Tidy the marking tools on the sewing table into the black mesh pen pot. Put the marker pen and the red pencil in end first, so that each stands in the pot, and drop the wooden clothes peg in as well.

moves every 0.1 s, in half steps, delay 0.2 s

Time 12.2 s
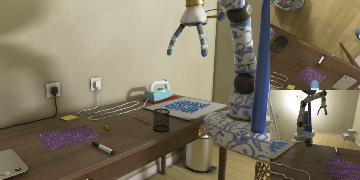C511 R552507455500600500426500433142t500418647i571541647m429541647e611468505

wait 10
R493504502t500506500i495497500m505497500
R483510501t500512500i490494500m510494500
R468520503499500502500t500511500i490494500m510494500
R456528505t500509499i491495499m509495499
R448534507499498504500t500506500i491495500m509495500
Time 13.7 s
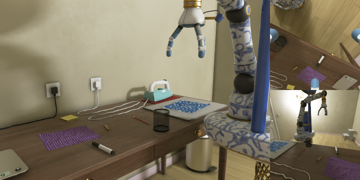C511 R548510455500600500426500433126t500429647i562535647m438535647e609468504

R442538505t500505500i490495500m510495500
R444540506499498504500t500506500i490494500m510494500
R444540506498500506500t500507500i490494500m510494500
R444540506498500506500t500508500i490494500m510494500
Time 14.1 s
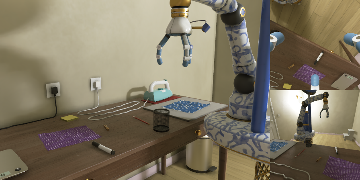C511 R537517457498600500426498432107t500435647i552530647m448530647e604470503

R444542506499498504500t500508500i490494499m510494499
R446544506499498504500t500508500i490494495m510494495
R448544505499498504500t500508500i490494491m510494491
R448544505498500506500t500508500i489494487m511494487
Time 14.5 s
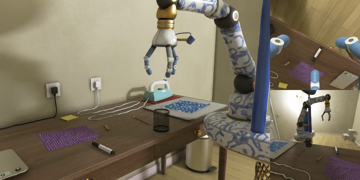C511 R523527458495600499427496432078t500446647i538522645m462522645e594475501

R446546504498500506500t500510496i496498494m504498494
R450546506499498504500t500512492i497498495m503498495
R450546506499498504500t500512489i498499498m502499498
R450548506499498504500t500510492i499499499m501499499
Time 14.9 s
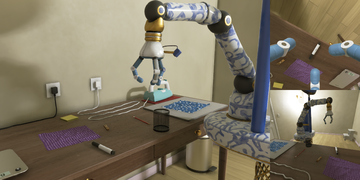C511 R511537459493600498428493431056t500459643i529517635m471517635e587480499

R453550504499498504500t500505500i495497497m505497497
R453552504498500506500t500499500i499500499m501500499
R453550504498500506500t500501496
R455550505t500500498i499499499m501499499
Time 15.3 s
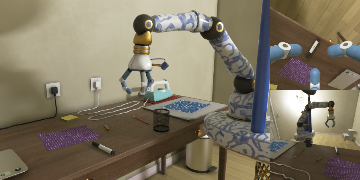C511 R500549460490599497429491430045t500467638i525515632m475515632e579487498

R456554505499498504500t500499499i501500500m499500500
R456556505t500501499
R459554504499500504500
R460556502499498504500t500502498i501501501
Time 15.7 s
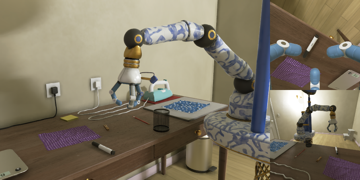C511 R490560461488599496430489430046t500467635i526515632m474515632e571495497

R461556503499498504500
R463558503
R463560503499500504500
R465560504
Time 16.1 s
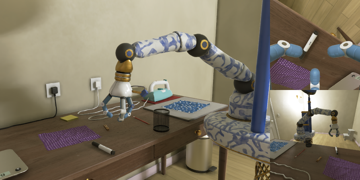C511 R483572462487599496430488429046t500469633i527516633m473515632e566503496

R467560505
R472556504499500502500
R477552501
R483538501
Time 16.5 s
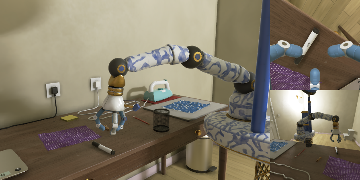C511 R475585462486599495431486429046t500469633i527516633m473515632e560515495

R489524501499498502500
R496508501
R500502500
hold
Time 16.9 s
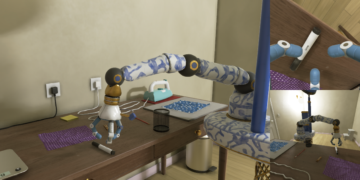C511 R472592463485599495431486429046t500469633i527516633m473515632e557524495

hold
R499510496500502500500
R500526494
R500544494
R501552498
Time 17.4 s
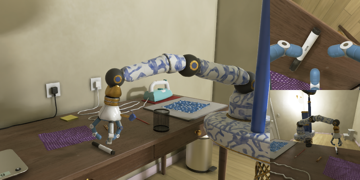C511 R472594462485599495431486429046t500469633i527516633m473515632e556525494

R500546500
R500532500
R500520500
R500514500t500499501
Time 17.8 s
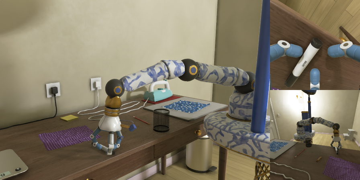C511 R471604462485599495431486429046t500469633i527516633m473515632e556529494

R498514499
hold
R499512497497500501500t500497504
Rt500497505
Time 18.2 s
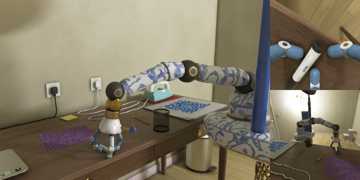C511 R472605462485599495431486429045t500471630i527516633m473515632e555530494

Rt500496505
Rt500500505i498498500m502499501
R497512497t500503503i496497500m504498501
Ri496497500
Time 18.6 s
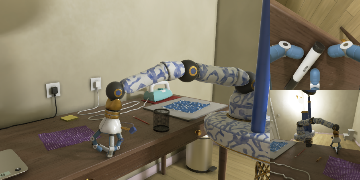C511 R472605462485599495431486429044t500471630i527516633m473515632e555529494

Rt500503502i495498500m505497500
Ri495498500m505497500
Ri495498500m505497500
Rt500501503i496497500m505497500
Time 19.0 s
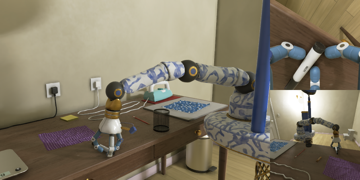C511 R472605462485599495431486429035t500475630i522513633m478513633e555530494

Rt500502503i496497500m505497500
Ri496497500m505497500
Rt500502503i495497500m505497500
Rt500497502m503499499
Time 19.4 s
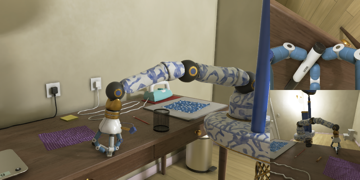C511 R472605462485599495431486429024t500478630i517510633m484509633e555530494

Ri495497499m500500499
Ri495497499
Ri495497500
Ri496497500
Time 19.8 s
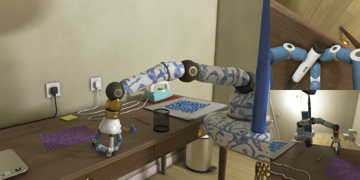C511 R472606462485599495431486429019t500477630i513507633m487508633e555530494

Rt500499503i500499500m500499500
Rt500502502i498498498m503498498
Rt500504501i496496496m506496497
Rt500504500i494495494m507496495
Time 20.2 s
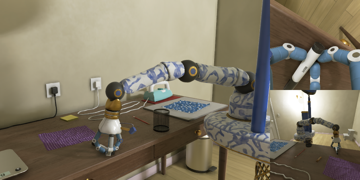C511 R472606462485599494431485429018t500477630i510507633m486508632e555530494

R499506497i494495495m505497497
R499498497t500505500
R500486500498502499500i497495498m502497499
R505472506497504497500m501497500
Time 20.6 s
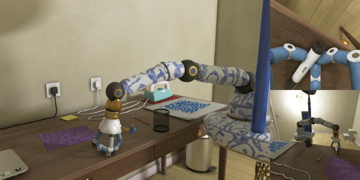C511 R472605462485599495431485429013t500478631i507506630m491506630e556529494

R512452514494508494500
R520434523490514491500t500506497i498494498
R534422538484520483500
R545414552478526476500
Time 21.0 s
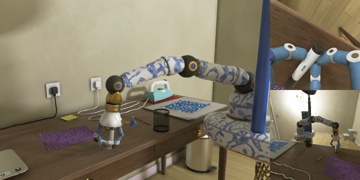C511 R474596464489599491426485435012t500478632i507506631m491506631e557521498

R553416560474530475500
R560420564470532474500e534416573
R563426568468530475500e540424575
R562430569465530477500t500507496i499494498m500497500e546432581
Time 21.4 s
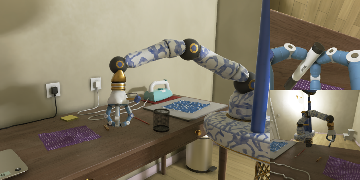C511 R486578476501596473411489455012t500478632i507506631m491506631e562502512

R565436573463530478500e552436583
R567440573460530481500e557442578
R567444573459530483500
R569448576459530485500
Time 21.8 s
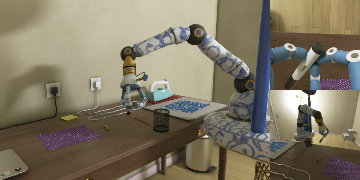C511 R501564490505585447402493479012t500478632i507506632m491506632e575487529

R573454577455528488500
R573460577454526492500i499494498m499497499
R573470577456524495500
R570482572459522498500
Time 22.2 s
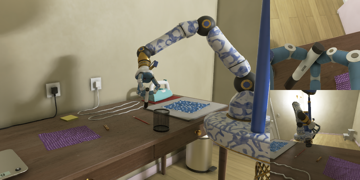C511 R514554504498566425400497500012t500478632i507506632m491506632e586480540

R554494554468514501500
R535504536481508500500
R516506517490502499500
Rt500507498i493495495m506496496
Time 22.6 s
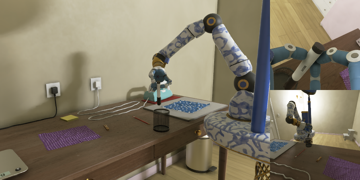C511 R527550517486545412401499515013t500478631i507506632m490506632e597476549

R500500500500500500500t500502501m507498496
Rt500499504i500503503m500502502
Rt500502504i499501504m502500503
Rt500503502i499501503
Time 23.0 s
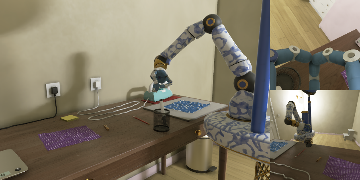C511 R528551518486542411401500516003t500485630i504501630m492504630e598477551

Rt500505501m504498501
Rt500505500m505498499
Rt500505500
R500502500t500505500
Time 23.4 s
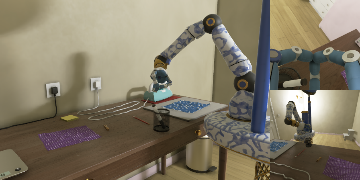C511 R528551518486542411401500516001t500489633i505502634m493504634e598477551

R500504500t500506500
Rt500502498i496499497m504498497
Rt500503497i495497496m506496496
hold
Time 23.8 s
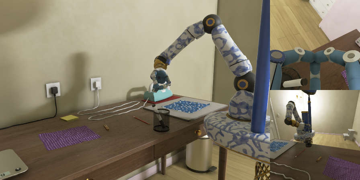C511 R528551518486542411401500516000t500492634i506503634m493504635e598477551

R497492503503498499500t500500498i498499497m503498497
R495486511506496500500t500492500i507504499m494504499
R483494526517488499500t500486501i514508499m487508498
R471510546528480498500t500487500i514509500m487508499
R463528558534476498500t500492500
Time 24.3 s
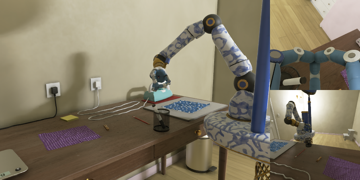C511 R527550520488546412401500513005t500487633i509504632m491505633e597477550

R462540562540474500500t500497499i504503500
R460548563543474503500
R460552563543474503500
R462556563542474507500
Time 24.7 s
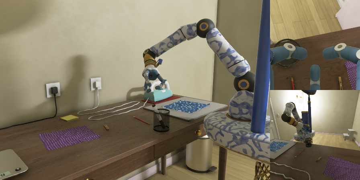C511 R520557533504568427400500494030t500477633i520512633m480512632e586485552

R462558562543474509500
R464560562543474511500
R464562562542474513500
R465562560541474515500
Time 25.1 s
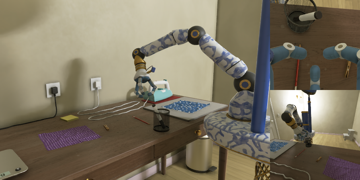C511 R512568546512586450403500477031t500476632i520512633m480512632e578491552

R465562558541474517500
R471560554536476518500
R475556547532478518500
R483544535525484514500
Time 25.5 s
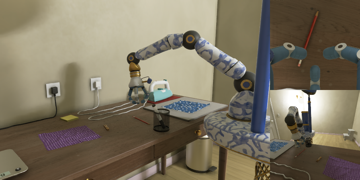C511 R504584562508598483410500456031t500476632i520512633m480512632e571497548

R490528520516490509500
R495514509508496507500
hold
R500500500502500501500
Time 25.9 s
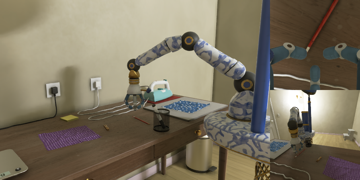C511 R500592569501600499415500447031t500476632i520512633m480512632e570498547

R500500500
R502502501
R501510504
R498522508
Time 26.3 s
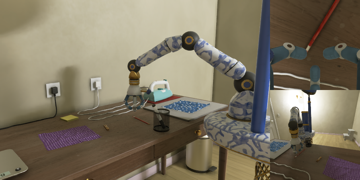C511 R500592569500600500415500447031t500476632i520512633m480512632e570497547

R496540505
R497554503
R499552502500498500500
R500538500
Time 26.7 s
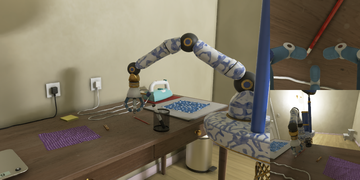C511 R499599570500600500415500447031t500476632i520512633m480512632e568502548

R500522500
R500514500
hold
Rm499500501
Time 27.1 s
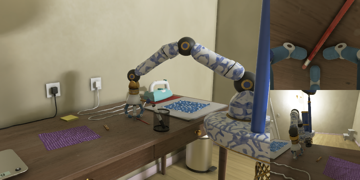C511 R499606570500600500416500446030t500477632i520511632m480512632e566504549

Rt500499501
Rt500499502i501501502
Rt500501502i500500502m500500502
Rt500504501i497498501m503498501
hold
Rt500504501i496498501m504498501
Rt500503501i496498501m503498501
Rm503498501
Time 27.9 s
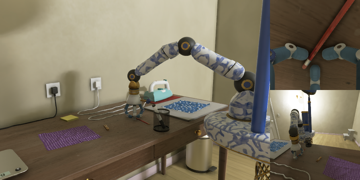C511 R499606571500600500416500446024t500480632i518510632m483510632e566504549

Rt500503501i496498501m504498501
Rt500503501i496498501m504498501
Rt500503501m504498501
Rt500503501i496498501m504498501
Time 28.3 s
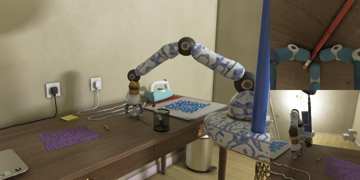C511 R499606571500600500416500446017t500483632i514508632m486508632e566504549

Rt500503501i496498501m504498501
Rt500499501m504497501
Ri496498500m504497500
Rt500498500i496497500m504497500
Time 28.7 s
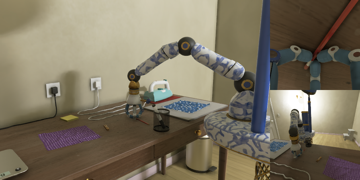C511 R499606571500600500416500446009t500487632i510506632m490506632e566504549

Rm504497500
Ri496498501
Rt500502500i499499499m502499499
Rt500504499i496498497m504498497
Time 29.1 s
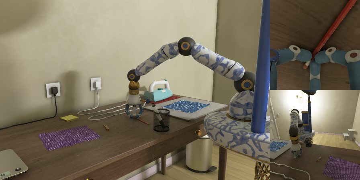C511 R499606570500600500416500446005t500485632i507504632m493504632e566504549

Rt500504498
R502506501
R502502501
R502490501
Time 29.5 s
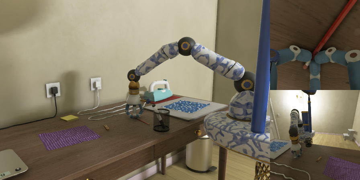C511 R499606570500600500416500446005t500485632i507504632m493504632e566504549

R503474499
R503448499501500503500
R501426498503500503500
R504406495505502504500t500504498i495497496m506497496
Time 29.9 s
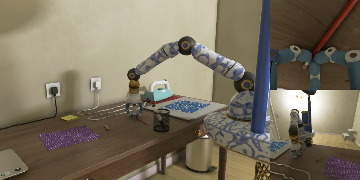C511 R499604570500600500416500446004t500486632i507504632m493504632e567503549

R505388489509502505500i494496496
R511378485513502506500t500505498i493496495m507496495
R514380481516502509500
R518382474523502513500m508496495
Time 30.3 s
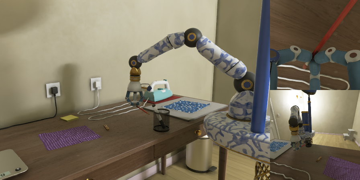C511 R500583569496600505415499447004t500486632i507504632m493504632e574492544

R525386466529504515500t500505497
R530394457534504519500
R537406447541506523500
R544424440547508525500
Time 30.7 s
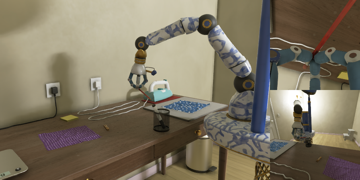C511 R505554563485596525414500449003t500486632i506504632m494504632e593473529

R545442436549508526500
R543462434551506526500
R546478433553506525500
R547492431555508525500
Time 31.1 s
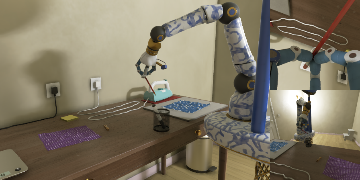C511 R514538551470577557411500454003t500486632i506504632m494504632e611466518

R545504430555510525500
R545516428553508525500
R545526430550508522500
R534526444539506516500
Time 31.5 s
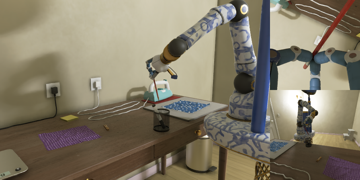C511 R524536537462541583409500458003t500486632i506504632m494504632e609467510

R523524459526504510500
R515514479513504504500
hold
R500502500
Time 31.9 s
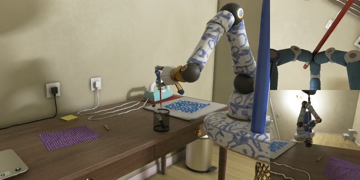C511 R530540526461514591408499461003t500486632i506504632m494504632e600473501

hold
R500502500
R502510501
R502522501498500499500
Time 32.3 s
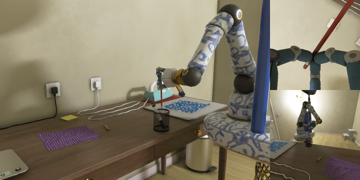C511 R530540526462514592408500462003t500486632i506504632m494504632e599473500

R503542499496500499500
R504560499496500499500
R504572499e467528471
R504574499498500499500
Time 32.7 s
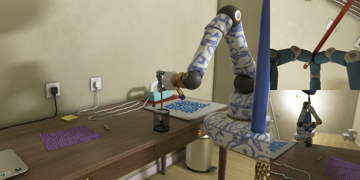C511 R531545526462515591408500462003t500486632i506504632m494504632e597475499

R504566499
R504552501
R502534501
R500520500
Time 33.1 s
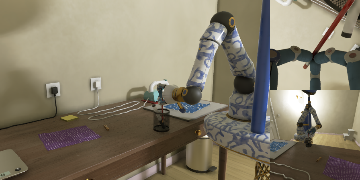C511 R532562525462516591408500462003t500486632i506504632m494504632e587483492

R500510500499500497500
hold
hold
hold
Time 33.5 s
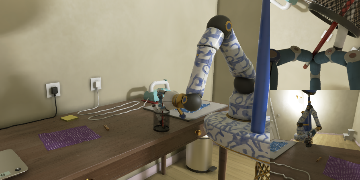C511 R532566525462517591408500462003t500486632i506504632m494504632e586485491

Rt500503498i497497496m504497496
Rt500499499i503501499m497501498
Rt500496500i509505500m491505500
Rt500495501i510505501m490505501
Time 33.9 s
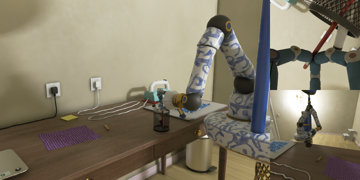C511 R532566525462517591408500462003t500486632i506504632m494504632e586485491

hold
hold
hold
hold
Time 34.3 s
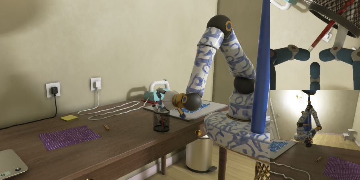C511 R532566525462517591408500462019t500482633i515509632m485509633e586485491

hold
R499484502498500499500t500496500i503502500m497502500
R494468500494500498500t500494500i506503500m494503500
R475452501481500494500i505503500m495503500
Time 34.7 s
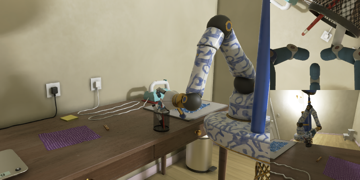C511 R532566525462517591408500462022t500481633i516509633m484509633e586485491

R451446502468498488500
R428466503457496485500
R410496501451494483500
R401520503449494482500
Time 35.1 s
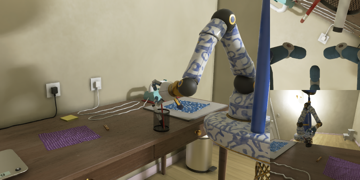C511 R524557526464535586408499461034t500475633i522512633m479512633e594475502

R403536503450494485500
R402546505450494487500
R402554505450496487500
R403558508452496487500
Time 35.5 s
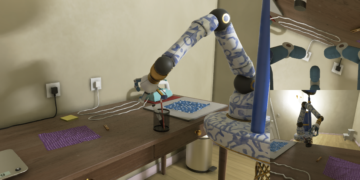C511 R503563526468569565409496459034t500475633i522513633m478512633e586479510

R405562508452496487500
R407568509452496487500
R409572510454498488500
R415568509457498489500
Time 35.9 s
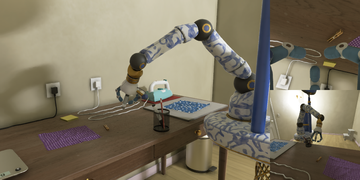C511 R482576526476590535409491460034t500475633i522513633m478512633e569493522

R426564510461498492500
R449550509470500495500
R471532506482500497500
R487516502
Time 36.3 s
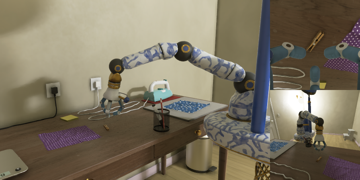C511 R465589528483598507408487462034t500475633i522513633m478512633e555518531

R496508501496500499500
R500502500
hold
R500502500
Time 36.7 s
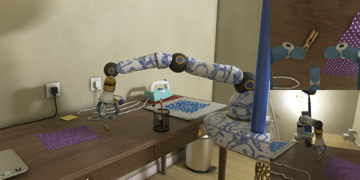C511 R462592528485599500408486463034t500475633i522513633m478512633e553524531

R499512502
R499526504
R499542504
R499554504
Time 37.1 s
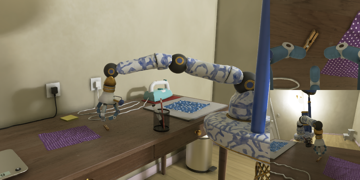C511 R462594528485599500408486463034t500475633i522513633m478512633e552525531

R499550502
R500536500
R501522498
R498514499
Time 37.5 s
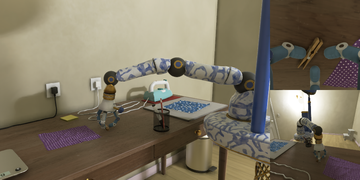C511 R462604529485599500408486463034t500475633i522513633m478512633e551529531

Rt500498502
hold
R499510497499500502500t500498504
Rt500497504
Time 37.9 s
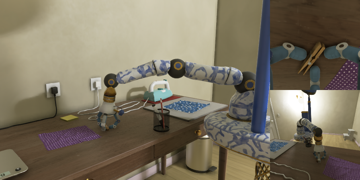C511 R462606529485599501408486463033t500476630i522513633m478512633e551531531

Rt500497505
Rt500499504i498499500m503498500
Rt500502503i496498500m505497500
R496512499t500502502
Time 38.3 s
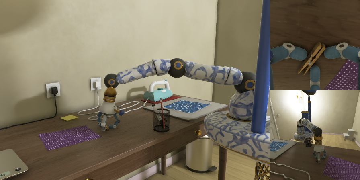C511 R462605529485599501408486463033t500477630i522513633m478512633e551530531

Rt500502502i496498500m505497500
Rt500501502i496497500m505497499
Ri496497500m505497499
R497510497t500501503i496497500m505497500
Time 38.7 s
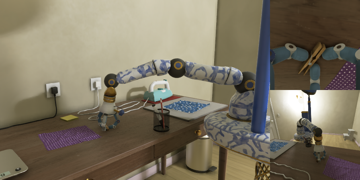C511 R462606529485599501408486463023t500480630i518510633m484509633e551530531

Rt500502503i496498500m504498500
Rt500497502i496498500m502499500
Rt500496502i496497500m499500499
Ri496497500
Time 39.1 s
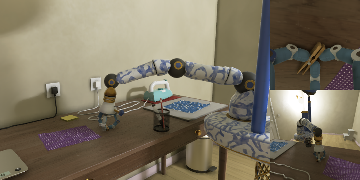C511 R462606529485599501408486463015t500482630i513508633m489507633e551530532

Ri496497500m499500500
Ri496497500
Rt500500502i499499499m502499499
Rt500502502i498498498m505497497
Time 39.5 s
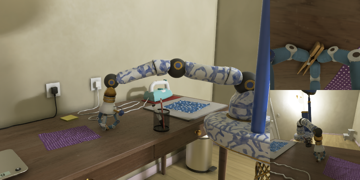C511 R462606529484599501408486463014t500480629i509506632m488507632e551530531

Rt500504501i496496496m507496495
hold
R498504499t500504500i495495496m504496497
R498498499m502496499
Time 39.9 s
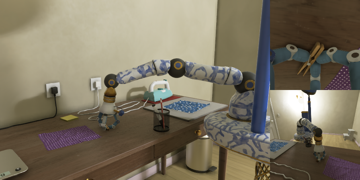C511 R462606529485599501408486463009t500481629i507506631m492506630e551530532

R501488498i496495497
R503474499
R513454500496502499500
R523438499493504496500
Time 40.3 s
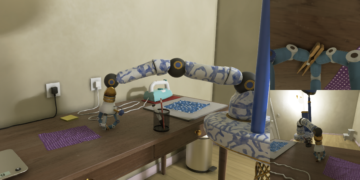C511 R462605529485599501408486463009t500481631i507505632m493506631e552529532

R541420496487504494500t500505498i497495496m501496499
R556412496482506490500
R570408497477506487500
R578412497473506485500
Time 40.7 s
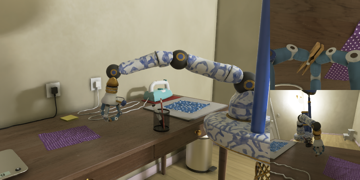C511 R469590528487599494407486467008t500481631i507505632m493506631e558513537

R585418495467506484500
R590422494464506482500t500505497i497494496m500496499
R591430497464506482500
R595438496462506482500
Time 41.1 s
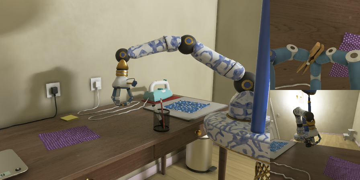C511 R487571526496596474404489474008t500481631i507505632m493506631e571497547

R602446496457506483500
R602454496455504482500i498494496m499496499
R604466495451504483500
R604482495450504485500e566488556
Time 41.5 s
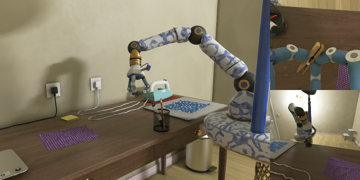C511 R508558524505585448402494481008t500481631i507505632m493505631e586487557

R600510495452502485500t500506497i498494497m498496500
R588534494458502487500
R556540494471500491500
R528534496483498495500
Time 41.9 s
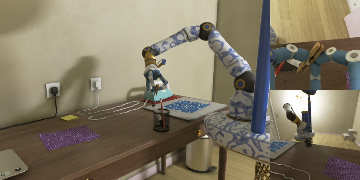C511 R530557522510562422401498486009t500481631i507505632m492505631e599486568

R511522499
hold
hold
hold
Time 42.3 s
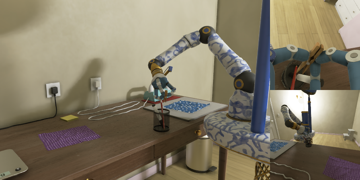C511 R536563521512552416401500485009t500481631i507505632m492505632e599489572

R502510501502500501500
R504522499
R504532499502502501500
R502536501
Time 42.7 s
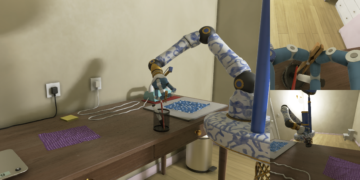C511 R537564521512553416401500485009t500481631i507505632m492505632e598490572

R500530500
R498518499
R500508500
hold
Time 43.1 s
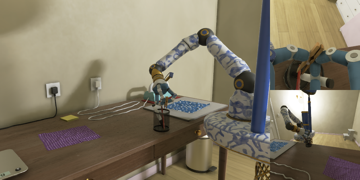C511 R537571521512553416401500486009t500481631i507505632m492505632e597493574

hold
hold
Rt500503499i499497499m500498500
Rt500499500i499500500m501500500
Ri501500500m499500500
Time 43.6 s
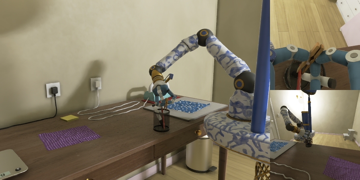C511 R537572521511554416401500486009t500481631i507505632m492505632e597493574

Rt500498500i502501500m498501500
Rt500498500i503501500m497501500
Rt500498500i503501500m497502500
Rt500494500i510505500m491505500
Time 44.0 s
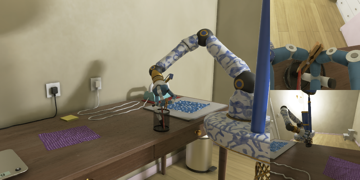C511 R537572521511554416401500486011t500479631i508506632m491506632e597493574

Rt500496501i510505500
Rt500499501m493503501
Rt500503501
hold
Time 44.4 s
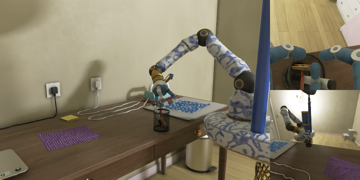C511 R537572521511554416401500486028t500474632i517510632m483510632e597493574

hold
Rt500501500
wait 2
R500484500t500495500i505503500m495503500
R499462502502500501500t500490502i510505502m490506502
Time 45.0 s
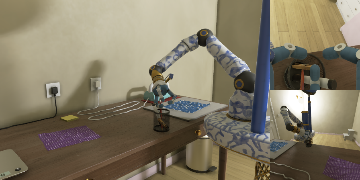C511 R537572521511554416401500486029t500477633i519511633m481511633e597493574

R500432508506500500500t500487506i514508508m486508508
R497404518510500501500t500485513i515509514m484509514
R494390534520498504500t500484511i515509511m485509511
R492388548528498504500t500483507i515509506m485509506
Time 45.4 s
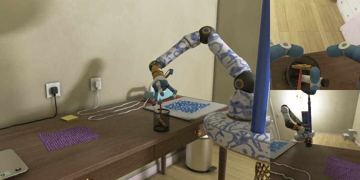C511 R537561522511557418401500486053t500466637i530517638m470517638e601485568

R491402558534500504500t500484502i515509502m485509502
R491422564534500504500t500483500i516509500m484509500
R492452552529500503500t500480500i516509500m484509500
R495478536520500502500t500479500i516509500m484509500
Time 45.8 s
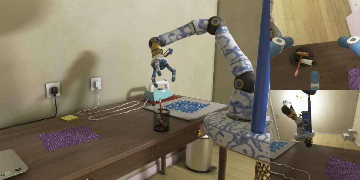C511 R535539534509574433401499486097t500445647i549529647m451528647e607476558

R498492520t500484500i514508499m486508499
Rt500492500i509505499
Rt500495500i504502500
Rt500496499
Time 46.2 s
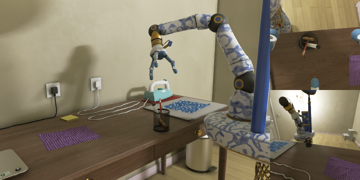C511 R534534541508581442401500486139t500423647i567539647m433539647e607475556

Rt500498499
hold
hold
hold
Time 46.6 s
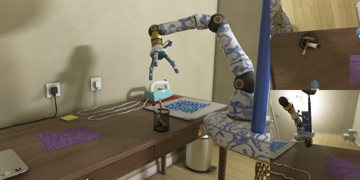C511 R534534541508581442401500486142t500417646i571541647m430540646e607475556

hold
hold
hold
hold
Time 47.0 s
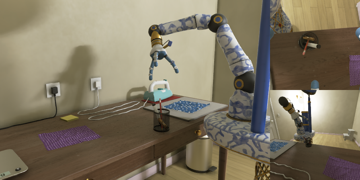C511 R534534541508581442401500486142t500418646i571541647m430541646e607475556

hold
hold
hold
hold
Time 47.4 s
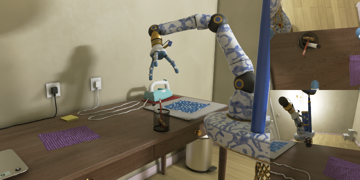C511 R534534541508581442401500486142t500418646i571541647m430540646e607475556

done
